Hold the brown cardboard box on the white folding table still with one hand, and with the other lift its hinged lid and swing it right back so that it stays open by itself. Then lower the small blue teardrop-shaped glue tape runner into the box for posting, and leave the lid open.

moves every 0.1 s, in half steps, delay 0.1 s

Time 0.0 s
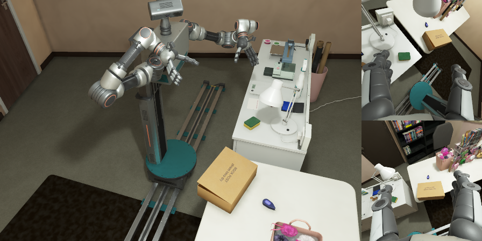C541 R498682545574547453442510419126t500425645i523574647m500574647r477574647e401695524 L587733646504566425414464464126t500576645i523426647m500426647r477426647e576749751

hold
B500497498
B500490491
B500480483
B500470475
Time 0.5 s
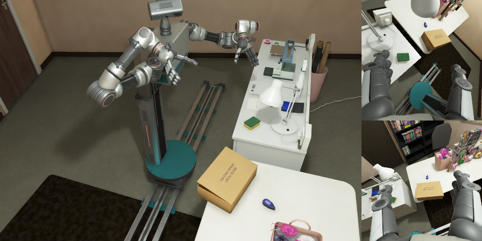C541 R494682541573547450440509421126t500425645i523574647m500574647r477574647e396695521 L586733640502565424413464467126t500576645i523426647m500426647r477426647e576749744

B501460467
B502452460
B503446455
B506441451
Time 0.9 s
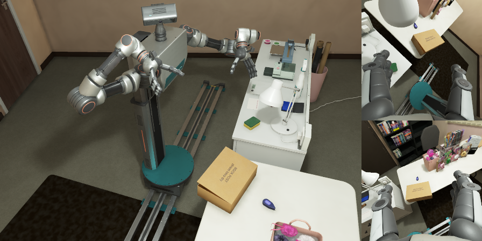C541 R471682517567547442431510428126t500425645i523574647m500574647r477574647e372695510 L574733604493566425410464477126t500576645i523426647m500426647r477426647e578749710

B509437448
B511436446
B514436446
B517438447
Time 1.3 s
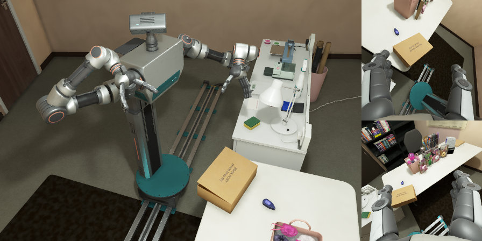C541 R444682491558547433421510439126t500425645i523574647m500574647r477574647e349695500 L559733562482566427407464490126t500576645i523426647m500426647r477426647e578749673

B518442450
B519447453
B519454458
B517461465
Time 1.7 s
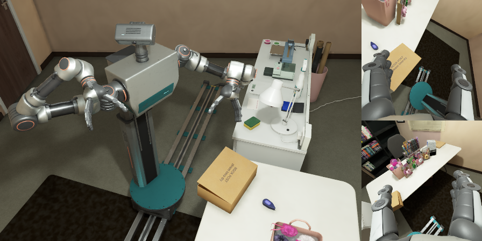C541 R415682467547547426413510452126t500425645i523574647m500574647r477574647e321695490 L539733520471566430407464504126t500576645i523426647m500426647r477426647e575749625

B514470472
B511479479
B507487487
hold
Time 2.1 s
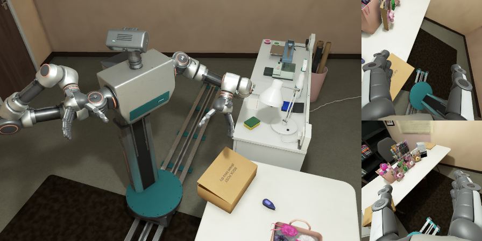C541 R399682455541547422409510459126t500425645i523574647m500574647r477574647e305695486 L528733497466566433407464512126t500576645i523426647m500426647r477426647e571749595

hold
hold
hold
hold
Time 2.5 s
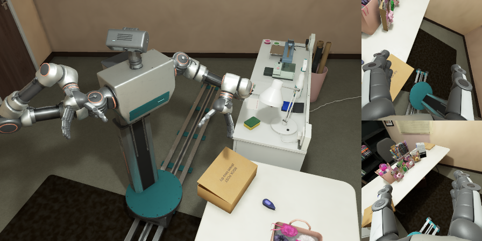C541 R400682456541547422409510459126t500425645i523574647m500574647r477574647e305695486 L528733499466566433407464512126t500576645i523426647m500426647r477426647e571749595

hold
hold
hold
hold
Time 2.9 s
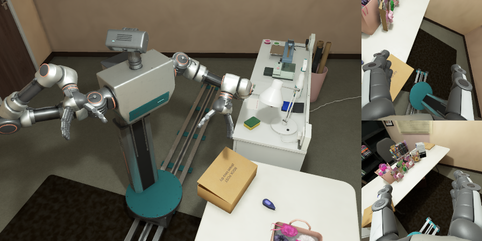C541 R400682455541547422409510459126t500425645i523574647m500574647r477574647e305695486 L528733498466566433407464512126t500576645i523426647m500426647r477426647e571749595

Li500498499r500498499
Li500490495r500490495
Li500486493r500486493
Li500481489r500481489
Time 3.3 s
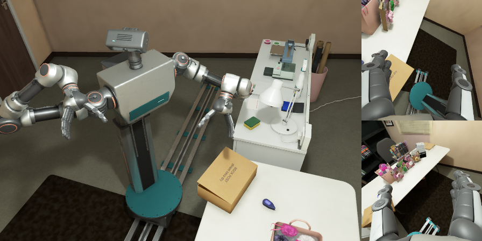C541 R400682456541547422409510459126t500425645i523574647m500574647r477574647e305695486 L528733498466566433407464512126t500576645i523421644m500426647r477421644e571749595

Li500485491r500485491
Li500488492r500488492
Li500491493r500491493
Li500494495r500494495
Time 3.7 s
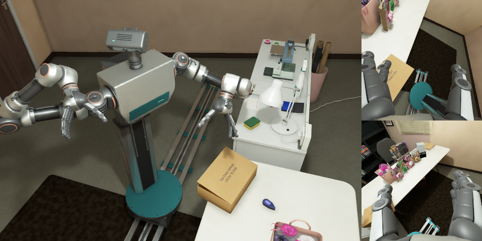C541 R400682456541547422409510459126t500425645i523574647m500574647r477574647e305695486 L528733498466566433407464512126t500576645i523401632m500426647r477401632e571749595

Lt500499500m500501500
L505508498501498498500t500494500m500506500
L515522495502496496500t500488500m500512500
L529540493502492494500t500489500m500511500
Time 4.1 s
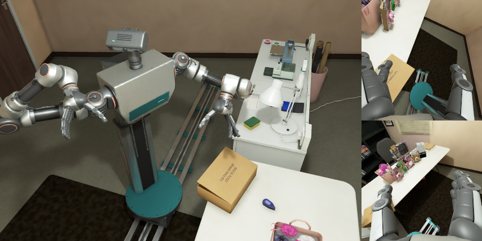C541 R400682456541547422409510459126t500425645i523574647m500574647r477574647e305695486 L529734498467566433407465511124t500572645i523398629m500430647r477398629e571749595

L541558489505486493500t500490500m500511500
L547570487505484493500t500493500m500511500
L553576487506482492500t500494500m500511500
L555578486505482489500t500494499m500511499
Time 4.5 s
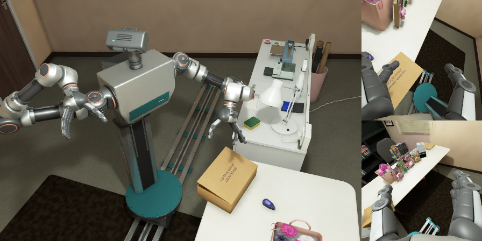C541 R400682456541547422409510459126t500425645i523574647m500574647r477574647e305695486 L538748495477570432405469501097t500560646i523398629m500445647r477398629e570753600

L555580486505482487500t500493499m500511500
L555580486506480490500t500492499m500512500
L554580485506480490500t500492500m500512500
L554580485506480490500t500491500m500505500
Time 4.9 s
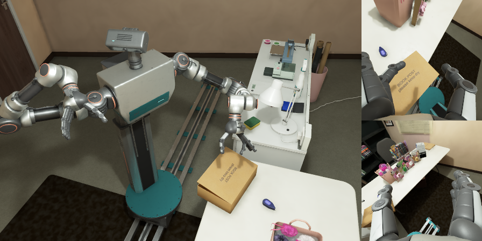C541 R400682456541547422409510459126t500425645i523574647m500574647r477574647e305695486 L551766492492574433404477486076t500553645i523398629m500459647r477398629e569756605

L556580484505480489500t500491500m500505500e487524501
L554580484505482487500t500491500e484524496
L554580484507482488500t500491500
L554578484506482490500t500500499m500502500
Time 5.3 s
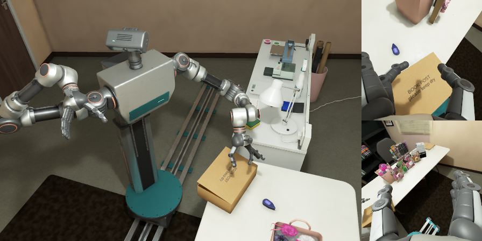C541 R400682456540547422409510459126t500425645i523574647m500574647r477574647e305695486 L564784488508577437405487472061t500543645i523398629m500465647r477398629e566761605

L553580483504482491500t500493499i500502502m500514497r500502502
L553580483505482489500t500497500i500500499m500500499r500500499
L553580481505482489500t500498500m500498500
L554580479504482491500t500498500m500493501
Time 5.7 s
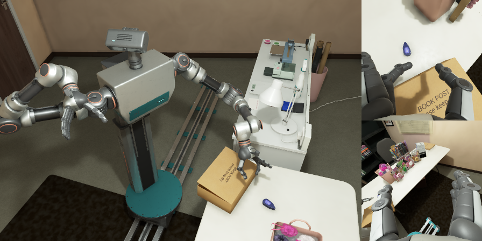C541 R400682456540547422409510459126t500425645i523574647m500574647r477574647e305695486 L576802485522579442409495459050t500538645i523399631m500470645r477399631e563765602

L552580478504482491500
L550574479506484492500i500498498r500498498
L544568482506486492500
L535552484503490493500i500498498r500498498
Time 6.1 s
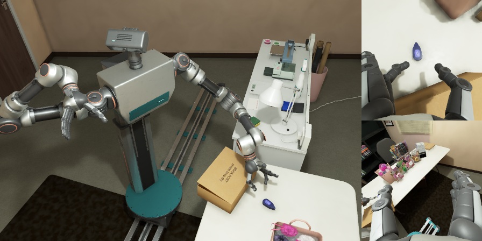C541 R400682456540547422409510459126t500425645i523574647m500574647r477574647e305695486 L589821480534579450415503447054t500537645i523402633m500466646r477402633e558769592

L522534488500492494500
L511518494i500498498r500498498
L505508498e493508495
hold
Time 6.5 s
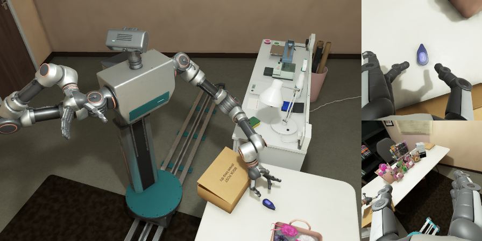C541 R400682456540547422409510459126t500425645i523574647m500574647r477574647e305695486 L593826479538579451417506444054t500537645i523404635m500466646r477404635e557769589

hold
hold
L498498499
L501502498
L506516492500498500500
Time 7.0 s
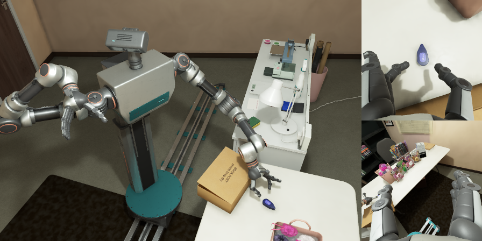C541 R400682456540547422409510459126t500425645i523574647m500574647r477574647e305695486 L593826479538578451417506444054t500537645i523405635m500466646r477405635e556770589

L511530485500496500500
L513540479500494500500
L514544477
L512538481500496500500
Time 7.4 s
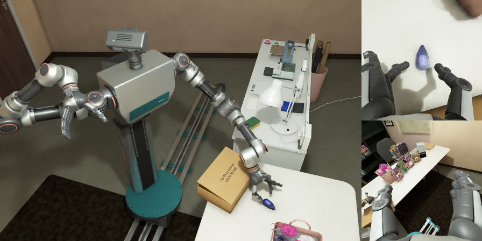C541 R400682456540547422409510459126t500425645i523574647m500574647r477574647e305695486 L596835474539579453419505442054t500537645i523405635m500466646r477405635e553771581

L509528489
L508522492
L506520496
L502518494
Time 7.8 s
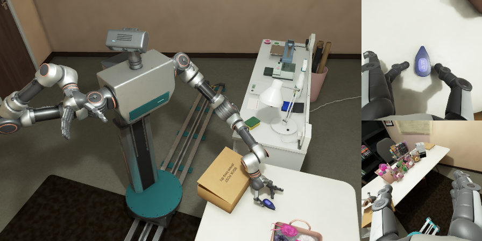C541 R400682456540547422409510459126t500425645i523574647m500574647r477574647e305695486 L597840472540579453420505441054t500537645i523405635m500466646r477405635e551770576

L502516494
L503510499
hold
hold
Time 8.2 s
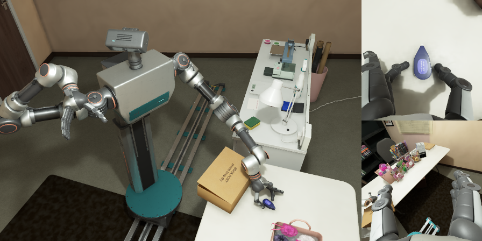C541 R400682456541547422409510459126t500425645i523574647m500574647r477574647e305695486 L598842472540579453420505441054t500537644i523405635m500466646r477405635e550770575

L500502500t500499501
Lt500497500i500493494m500503500r500493494
Lt500495500m500504500
Lt500495500m500505500
Lt500495500m500504500
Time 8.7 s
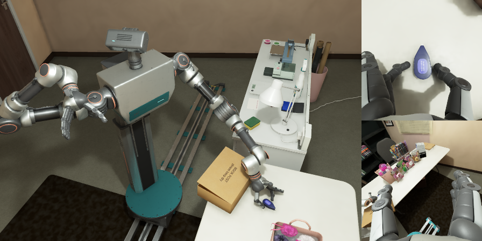C541 R400682456541547422409510459126t500425645i523574647m500574647r477574647e305695486 L598842472540579453420505441048t500534645i523401632m500469646r477401632e550770575

Lt500495500m500504500
Lt500495500m500504500
Lt500495500m500504500
Lt500495500m500504500
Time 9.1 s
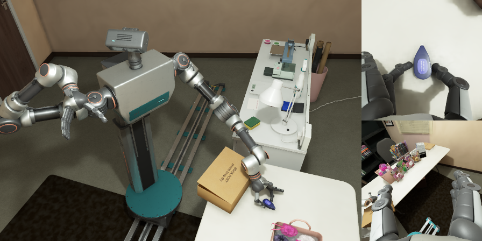C541 R400682456541547422409510459126t500425645i523574647m500574647r477574647e305695486 L598842472540579453420505441039t500530645i523400631m500473646r477400631e550770575

Lt500495500m500504500
Lt500495500m500504500
Lt500499500m500501500
Lt500498499i500500499m500504499r500500499
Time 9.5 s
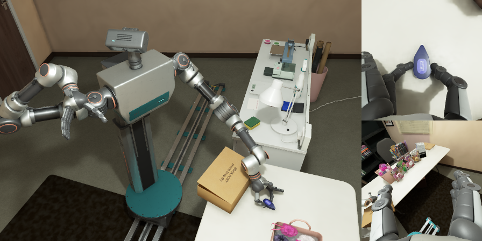C541 R400682456541547422409510459126t500425645i523574647m500574647r477574647e305695486 L598842472540579453420505441035t500528645i523400631m500475647r477400631e550770575

Lt500497499i500501501m500505499r500501501
Li500501501r500501501
hold
Li500501500r500501500
hold
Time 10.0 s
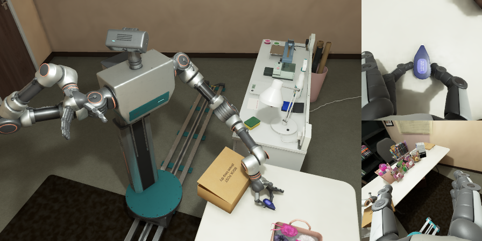C541 R400682456541547422409510459126t500425645i523574647m500574647r477574647e305695486 L598842472540579453420505440034t500528645i523402634m500476646r477402634e550770575

R503502497t500503500i500497500m500497500r500497500 L500500500
R515508489502496501500t500509500i500491500m500491500r500491500 L499490502i500504503r500503503
R531516478504490500500t500511500i500488500m500488500r500488500 L499478502
R549528466504486500500t500510499i500489499m500489499r500489499 L499466502
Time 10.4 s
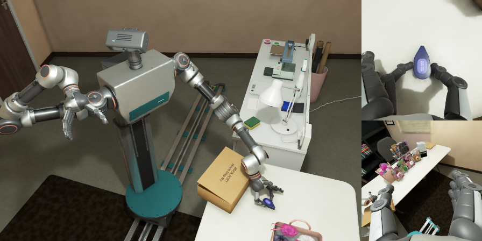C541 R402683454542548423410510457119t500431646i523567647m500567647r477567647e306695485 L598841472540579453420505440034t500528645i523405635m500476646r477404635e550770575

R561538456506482500500t500508499i500490499m500490499r500490499 L498458504r500499499
R568548455506478500500t500507500i500489500m500489500r500489500 L494456508500502500500
R573556459506478500500t500506500i500488500m500488500r500488500 L491456516500504500500
R572562467507478499500t500507500i500487500m500487500r500487500 L486454529497508501500e516504550
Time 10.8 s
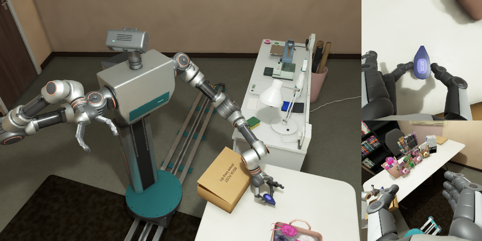C541 R418695444554553434418512443092t500441645i523551647m500551647r477551647e313701471 L596830474540578452419506442034t500528645i523407637m500476647r477406637e555769582

R571568475507478499500t500508500i500488500m500488500r500488500 L481454540496510500500
R567574484506480500500t500509499i500488500m500488500r500488500 L478454549496512500500
R565578490506480500500t500509499i500488500m500488500r500488500 L474456552496514500500
R562582496507480499500t500510500i500488500m500488500r500488500 L470460551496514500500
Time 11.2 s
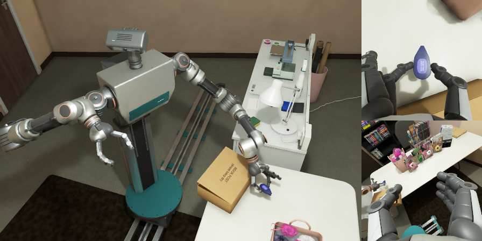C541 R432709440562555445427515433072t500449645i523538647m500538647r477538647e317703466 L592821483536577447415504447034t500528645i523407637m500476647r477407637e558770594

R560584501507482499500t500511500i500488500m500488500r500488500 L468462552496514500500
R558584511506482500500t500511500i500488500m500488500r500488500 L466464555495514502500
R555584518506482500500t500512500i500490500m500490500r500490500 L466466555495512502500
R553584524506484500500t500512500i500495500m500495500r500495500 L466468555496512500500
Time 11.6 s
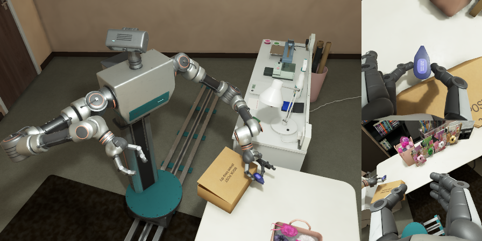C541 R446727441569558457438519424046t500460645i523524647m500524647r477524647e323709459 L585813495531575441410503456034t500528645i523407637m500476647r477407637e562767610

R552582530504484500500t500512500i500497500m500497500r500497500 L464470556496514500500
R550580536504484500500t500512500i500498500m500498500r500498500 L462472556496514500500
R548578541506484500500t500503500i500499500m500499500r500499500 L462474556496512500500
R547576548506486500500t500507498i500495499m500495499r500495499 L459478557495512502500
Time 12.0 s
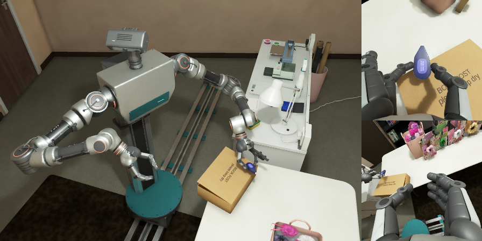C541 R457746449574559469447523418029t500473645i523520647m500520647r477520647e332720452 L576806507525573436406502465034t500528645i523407637m500476647r477407637e564763626

R547574554504486502500t500503500i500499500m500499500r500499500 L458482559495514502500
R545572558504486502500t500505500 L458484559496514500500
R544570561504488500500t500501500 L458486559496512500500
R543568563504488500500t500509497i500496499m500496499r500496499 L458488559496512500500
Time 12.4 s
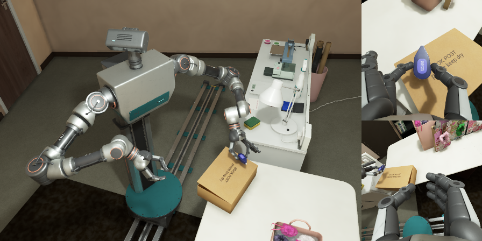C541 R468762461577561479457525414023t500477645i523518646m500518646r477518646e343734448 L567802520519570432403501474034t500528645i523407637m500476647r477407637e564755641

R540566564504488500500t500502500i500501500m500501500r500501500e553562498 L458492559495514502500
R539566568504488502500e553562502 L457496558495514502500
R538564570504488502500e553564509 L457500558496514500500
R538564570504490500500t500499501 L458506560496516500500
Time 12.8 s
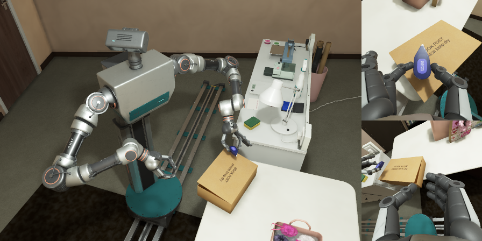C541 R478779478578561490466528410021t500480644i523518646m500518646r477518646e358753449 L556800535511567427401500485034t500528645i523407637m500476647r477407637e563741657

R539564568504490500500 L458512560493516501500
R538564570504490502500 L458516559493514501500
R538564570504490502500 L459522557496516500500
R538564570504490500500 L462528556496516500500
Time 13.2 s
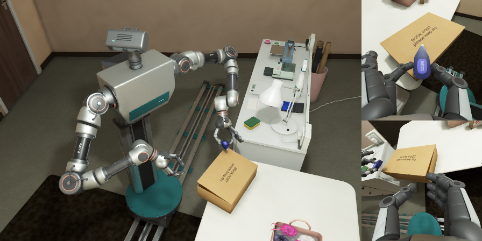C541 R487794494579562497473531409022t500479645i523519646m500519646r477519646e369768455 L546804548502564423400499497034t500528645i523407637m500476647r477407637e562729665

R536566569503492499500 L465534553494516500500
R536566569502492501500 L469544550494516500500
R536566569502492501500 L472552547496516500500
R539566568502494501500 L479556541496516500500
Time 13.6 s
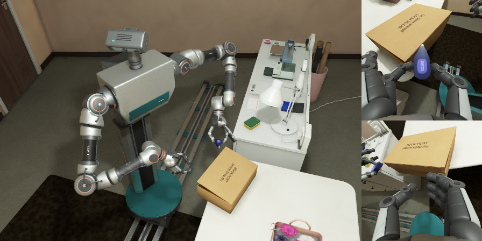C541 R494806507579561503478533408022t500479645i523519646m500519646r477519646e376777462 L540812557494561421400500507034t500528645i523407637m500476647r477407637e561725667

R538566565502494501500 L484556533496514500500
R536562560503496499500e514562586 L488550523496512500500
R531554550503498499500e491578626 L493542517497510501500e509514484
R520540536502498501500e484560617 L495530513499506502500e509510484
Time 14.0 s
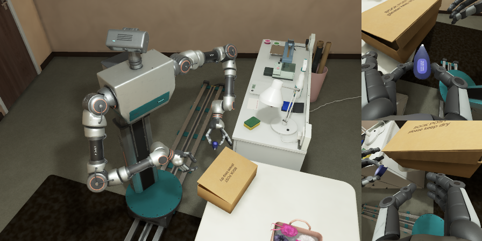C541 R503821522579561507482534408022t500479645i523519646m500519646r477519646e383789476 L536823564486558420402500517034t500528645i523407637m500476647r477407637e561728666

R511526522e489534580 L497518507500504500500e504508491
R505514509e494516541 L498510504e502504496
R502504501 Le499504497
hold
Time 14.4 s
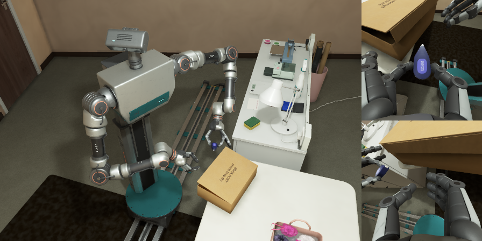C541 R505826526578562508482535408022t500479645i523519646m500519646r477519646e381798494 L536827565483557420402500520034t500528645i523407637m500476647r477407637e562730664

hold
R509504495 L503510488
R519510486 L508520475
R525514480 L511524468e512526470
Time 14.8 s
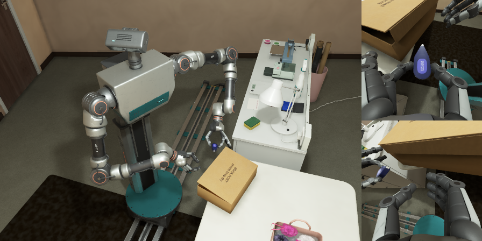C541 R507827524578562508482535408022t500479645i523519646m500519646r477519646e382798493 L537829563483557420402500520034t500528645i523407637m500476647r477407637e563733662

R526514478 L511524468e514524467
R523510481 L503516471e508522475
R517504485 L496510479e502520484
R513502490 L493506484e501516487
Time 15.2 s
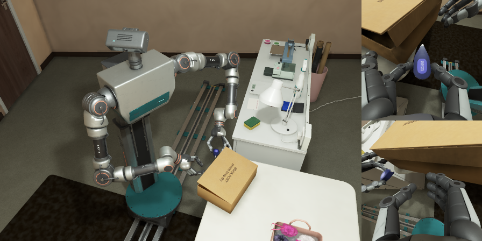C541 R512829520578562508482535408022t500479645i523519646m500519646r477519646e387798491 L538833556483557420402500520034t500528645i523407637m500476647r477407637e565737656

R513502490 L493504486e500514489
R513502490 L495494491e500504496
R512500492 L499486497e501492503
R509488495 L500488500e499494502
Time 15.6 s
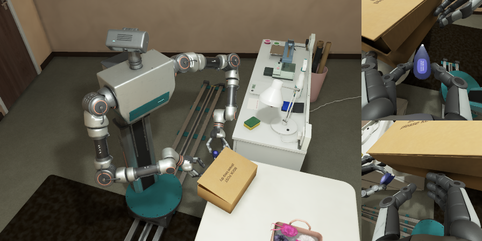C541 R515829519578562508482535408022t500479645i523519646m500519646r477519646e389797490 L537833554484558420402500520034t500528645i523407637m500476647r477407637e565739655

R503474497 Le500498500
R500468500 L499498497
R500466500 L499496497
R503468499 L500482500
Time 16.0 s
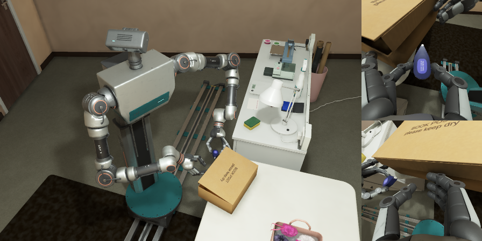C541 R516823518578562508482535408022t500479645i523519646m500519646r477519646e390797489 L537831554484558420402500520034t500528645i523407637m500476647r477407637e565737656

R503476499 L500470500
R500490500 L495476496
R497504501 L493488491
R500508500 L492498488
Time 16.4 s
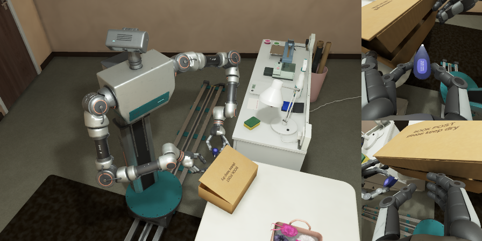C541 R516820518578562508482535408022t500479645i523519646m500519646r477519646e391797488 L536826553484558420402500520034t500528645i523407637m500476647r477407637e566735656

R506508496 L492506488
R509504495 L494512493
R509500493 L498514499
R509484495 L500512500
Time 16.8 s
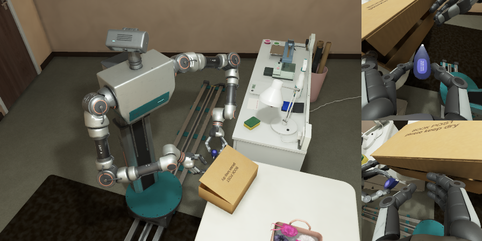C541 R517821517578562508482535408022t500479645i523519646m500519646r477519646e392796488 L535828551483558420402500520034t500528645i523407637m500476647r477407637e565737656

R507468494 L500508500
R509454493
R515440491498500499500
R522430483496500498500
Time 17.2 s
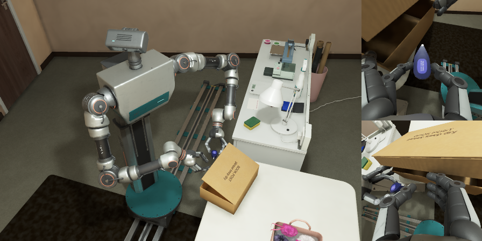C541 R519811515579561508482534408022t500479645i523519646m500519646r477519646e396795485 L535829551484557420402501520034t500528645i523406636m500476647r477407637e565739656

R531422478495500496500
R539422473493500495500
R546428467492500494500
R555440462490502492500
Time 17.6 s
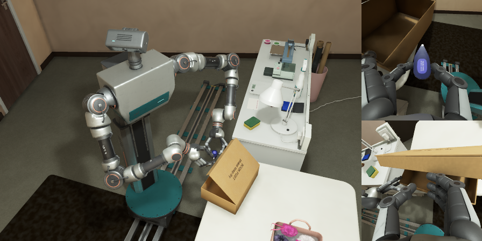C541 R526796510580559505483531406022t500479645i523518646m500519646r477519646e404792481 L535829551484557420402501520034t500528645i523406636m500476647r477407637e565739656

R562452454490502492500i500501501
R568466450490502492500e548474488
R572476447490502492500e547476491
R572488447490500492500e545476490
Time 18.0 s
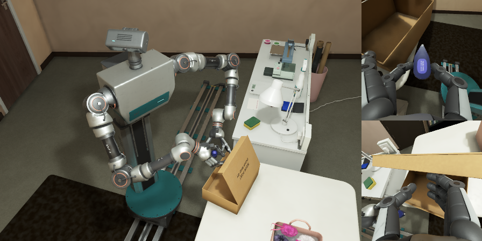C541 R542786499584554499484524404022t500479645i523519647m500519646r477519646e418784476 L535829551484557420402501520034t500528645i523406636m500476647r477407637e565739656

R572500445490500492500
R574512446490502492500
R572522447490502494500i500500499
R568530450492502494500
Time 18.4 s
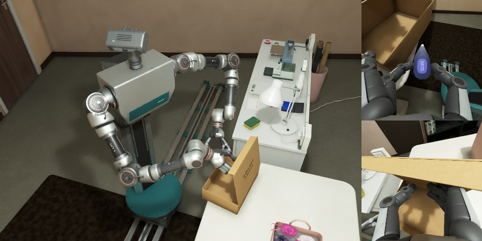C541 R559787487587549495485518403022t500479645i523519647m500519646r477519646e428778475 L535829551484557420402501520034t500528645i523406636m500476647r477407637e565739656

R563538452495502496500
R551538460497500497500
R538532470
R528524479
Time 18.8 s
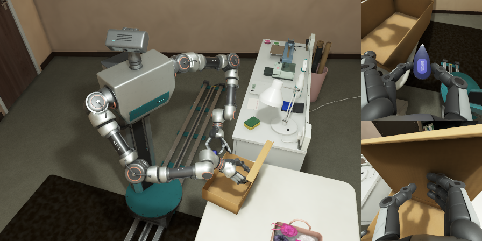C541 R570794478588547494485516402022t500479645i523519646m500519646r477519646e435774475 L535829551484557420402501520034t500528645i523406636m500476647r477407637e565739656

R521518485
R519516486
R514514488
R499506502
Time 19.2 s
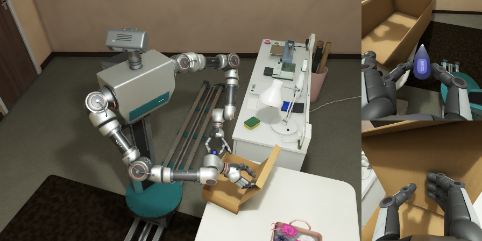C541 R574798475588547494485516402022t500479645i523519646m500519646r477519646e439771476 L535829551484557420402501520034t500528645i523406636m500476647r477407637e565739656

R481498516
R466494525
R460494529
R467494523
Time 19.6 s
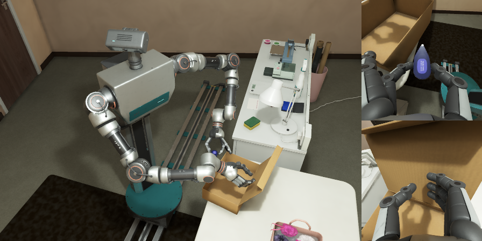C541 R568797480588547494485516402022t500479645i523519646m500519646r477519646e434775476 L535829551484557420402501520034t500528645i523406636m500476647r477407637e565739656

R478496517
R490498509
R497498503500500500500
R500500500
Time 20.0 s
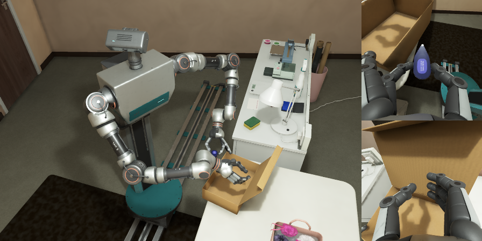C541 R565796482588547493484516402022t500479645i523519646m500519646r477519646e431777476 L535829551484557420402501520034t500528645i523406636m500476647r477407637e565739656

hold
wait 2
R502500501
R502502501e501504509
R502502501
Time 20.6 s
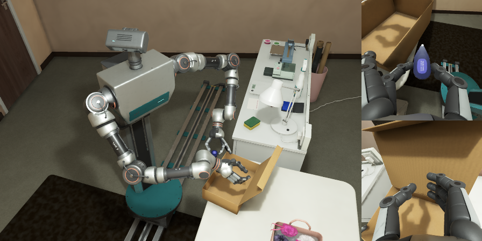C541 R565796482588547494484516402022t500479645i523519646m500519646r477519646e431777476 L535829551484557420402501520034t500528645i523406636m500476647r477407637e565739656

hold
hold
R515492506499500502500 L499504502
R531484513500498506500
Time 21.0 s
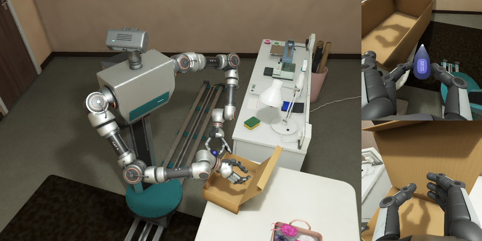C541 R566796482588547493484516402022t500479645i523519646m500519646r477519646e431777477 L535829551484557420402501520034t500528645i523406636m500476647r477407637e565738656

R548476520498496510500 L499506502
R561472525497494512500
R565468527497494512500
R562468528497494512500
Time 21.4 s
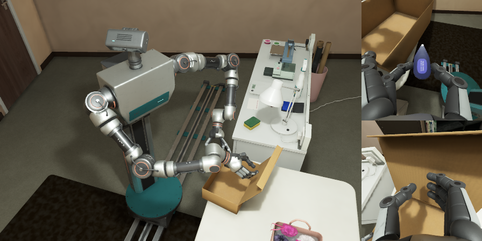C541 R577791487585553496487513402022t500479645i523519646m500519646r477519646e443770479 L535830551484557420402501520034t500528645i523406636m500476647r477407637e565739656

R557472524497494512500
R553478518500494511500e563430520
R543492507501496509500e553438520
R533506494499498508500e539456525
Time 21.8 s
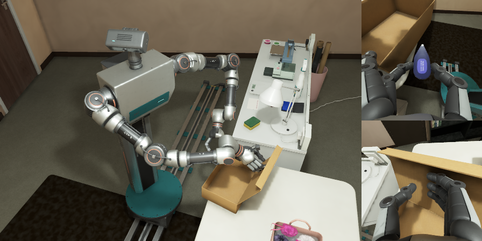C541 R590786491579561499490511401022t500479645i523519646m500519646r477519646e461752485 L535830551484558420402500520034t500528645i523407637m500476647r477407637e565739655

R524514488500498506500
R518514488500498504500
R509510493
R503502499499500502500
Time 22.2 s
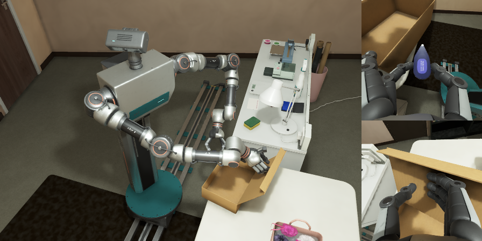C541 R594789489577564501491511401022t500479645i523519646m500519646r477519646e466747489 L535830551484558420402500520034t500528645i523407637m500476647r477407637e565739655

R500500500
hold
hold
R488494508t500497500i500503500m500503500r500503500 L500482500
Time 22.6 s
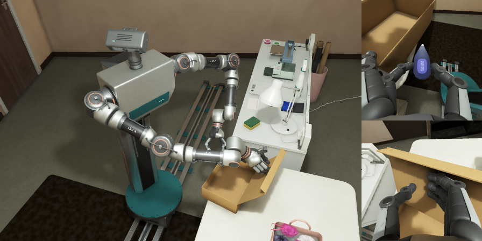C541 R594789489576565500491511401022t500479645i523519646m500519646r477519646e466746490 L535830551484558420402500520034t500528645i523407637m500476647r477407637e565739655

R471488518t500491500i500509500m500509500r500509500 L501462498
R450484522t500486500i500514500m500514500r500514500 L504448491503498499500
R432482524501500498500t500486500i500513500m500514500r500514500 L508442480505498498500
R420490510501498498500 L519448458510498496500
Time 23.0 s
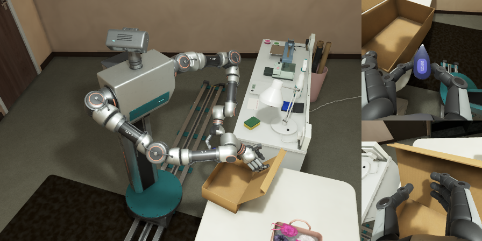C541 R586786493577564500491510401041t500470645i523529646m500529647r477529647e460752484 L536821550485559421402500519034t500528645i523407637m500476647r477407637e566734657

R418500494501498498500e427546451 L530456439516498493500e527482455
R415504485501498498500e424544453 L538470423520498493500
R408506482501496498500e416540452 L547482413524496490500
R404506482501496498500 L549496408524496488500
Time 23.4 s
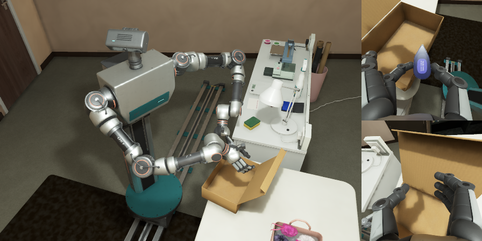C541 R565785492578562501493510401054t500463645i523535646m500535646r477535646e440764469 L544813534490571431401503517034t500528645i523407637m500476647r477407637e573730643

R402506481502498496500 L546510409524496490500
R402506481502498496500 L535528421518496492500
R402506481501496498500 L519546439510498496500
R402504481501496498500 L505556450503498497500
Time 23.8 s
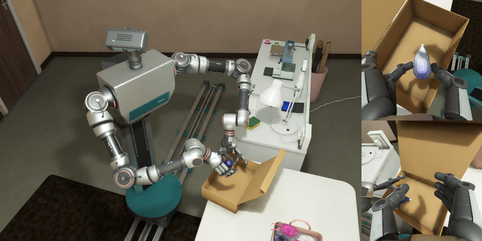C541 R543787487580560502494511401055t500463645i523535646m500535646r477535646e419769460 L552819516495581441401506516034t500528645i523407637m500476647r477407637e577735622

R404504482502498496500 L500560459
R408504482502498496500 L499558465e493530449
R418504483 L498554473
R436504487501498498500 L499546480
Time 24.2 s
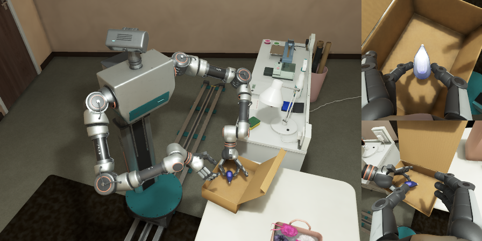C541 R525787484581558503496511401055t500463645i523535646m500535646r477535646e403771456 L552830509496581441401507515034t500528645i523407637m500476647r477407637e576741613

R456502491 L499542487
R476500495500498500500 L500534494
L501524498
L500518500
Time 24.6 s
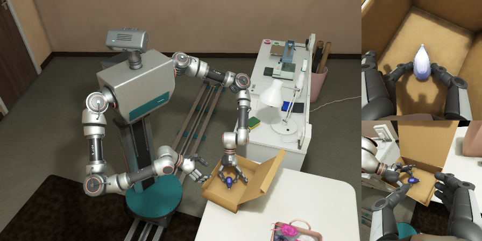C541 R517788483582557504497511401055t500463645i523535646m500535646r477535646e392770454 L552839506496581441401507515034t500528645i523407637m500476647r477407637e574746608

L500516500
R500500500 L500512500
hold
hold
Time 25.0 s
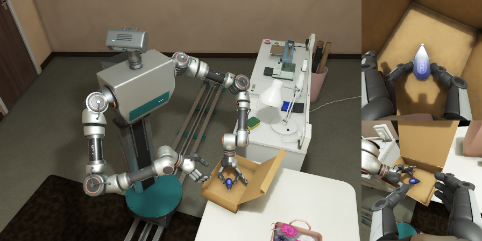C541 R517787483582557504497511401055t500463645i523535646m500535646r477535646e391770454 L551841506496580441401507515034t500527645i523407637m500476647r477407637e573748607

hold
hold
Lr500496497
L502502501t500499500m500502499r500498499
L502500501t500501500m500499500r500501500
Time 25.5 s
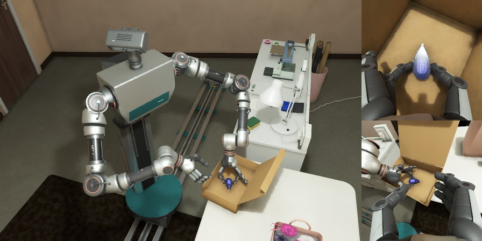C541 R517788483582557504497511401055t500463645i523535646m500535646r477535646e391770454 L551841506496581441401507515034t500527644i523407637m500475647r477405636e573748607

Lr500502501
L502498501t500502500m500499500r500501501
L500484504t500503500m500498500
L501466509t500504500m500497500
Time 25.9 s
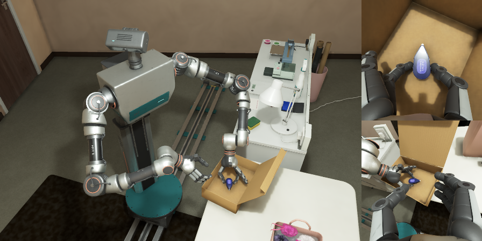C541 R517788482582558504497512401055t500463645i523535646m500535646r477535646e391770454 L552841506497581441401507515037t500528645i523407637m500474647r477406637e573748607

L501450513t500509500i500496497m500490500r500496497
L501440520t500514500i500493495m500486500r500494495
L500432530t500513500i500492494m500487500
L500428543i500495495r500496496
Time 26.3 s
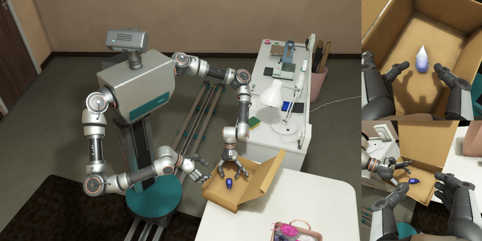C541 R517788482582557504497512401055t500463645i523535646m500535646r477535646e391770454 L552829510497581441401507515057t500538645i523402633m500463647r477403634e575742613

L493426553496500500500i500497497
L485430563491500501500i500498498r500496497
L473438571486500503500i500497498m500499500
L463446573481500505500
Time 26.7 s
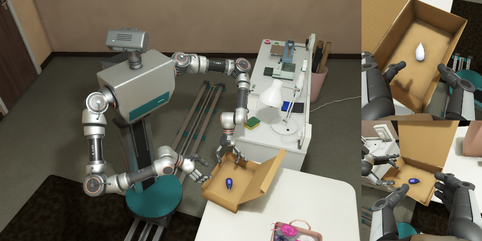C541 R517788482582557504497512401055t500463645i523535646m500535646r477535646e391770454 L549811525497577436401508514069t500544645i523400632m500458647r477402633e575732634

L461454568479500504500r500496496
L466462557481500503500i500498498r500496496
L476474542486500503500
L484484528490500502500
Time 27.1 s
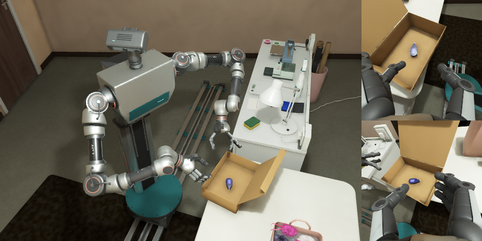C541 R517787483582557504497512401055t500463645i523535646m500535646r477535646e391770454 L541802538496567426401508512069t500544645i523398629m500458647r477401633e570727651

L492492514
L497498503
hold
hold
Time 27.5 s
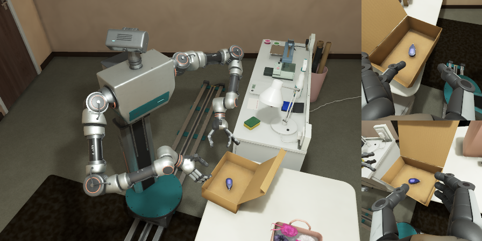C541 R517788482582558504497512401055t500463645i523535646m500535646r477535646e391770454 L540801539495565424401507512069t500544645i523397629m500458647r477401633e569726653

hold
hold
hold
hold
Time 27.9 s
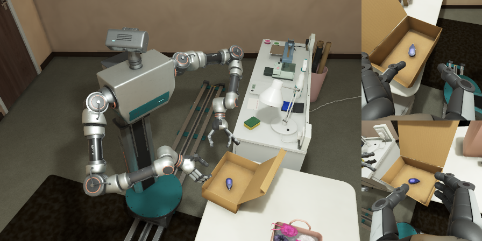C541 R517788483582558504497512401055t500463645i523535646m500535646r477535646e391770454 L540801539495565424401507512069t500544645i523397629m500458647r477401633e569726653

hold
hold
hold
hold
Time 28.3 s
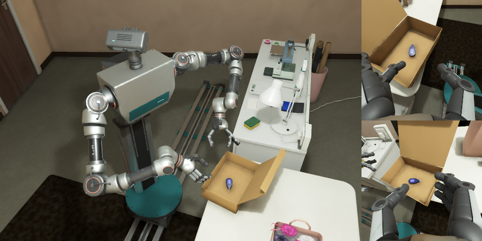C541 R517788483582558504497512401055t500463645i523535646m500535646r477535646e391770454 L540801539495565424401507512069t500544645i523397629m500458647r477401633e569726653

done
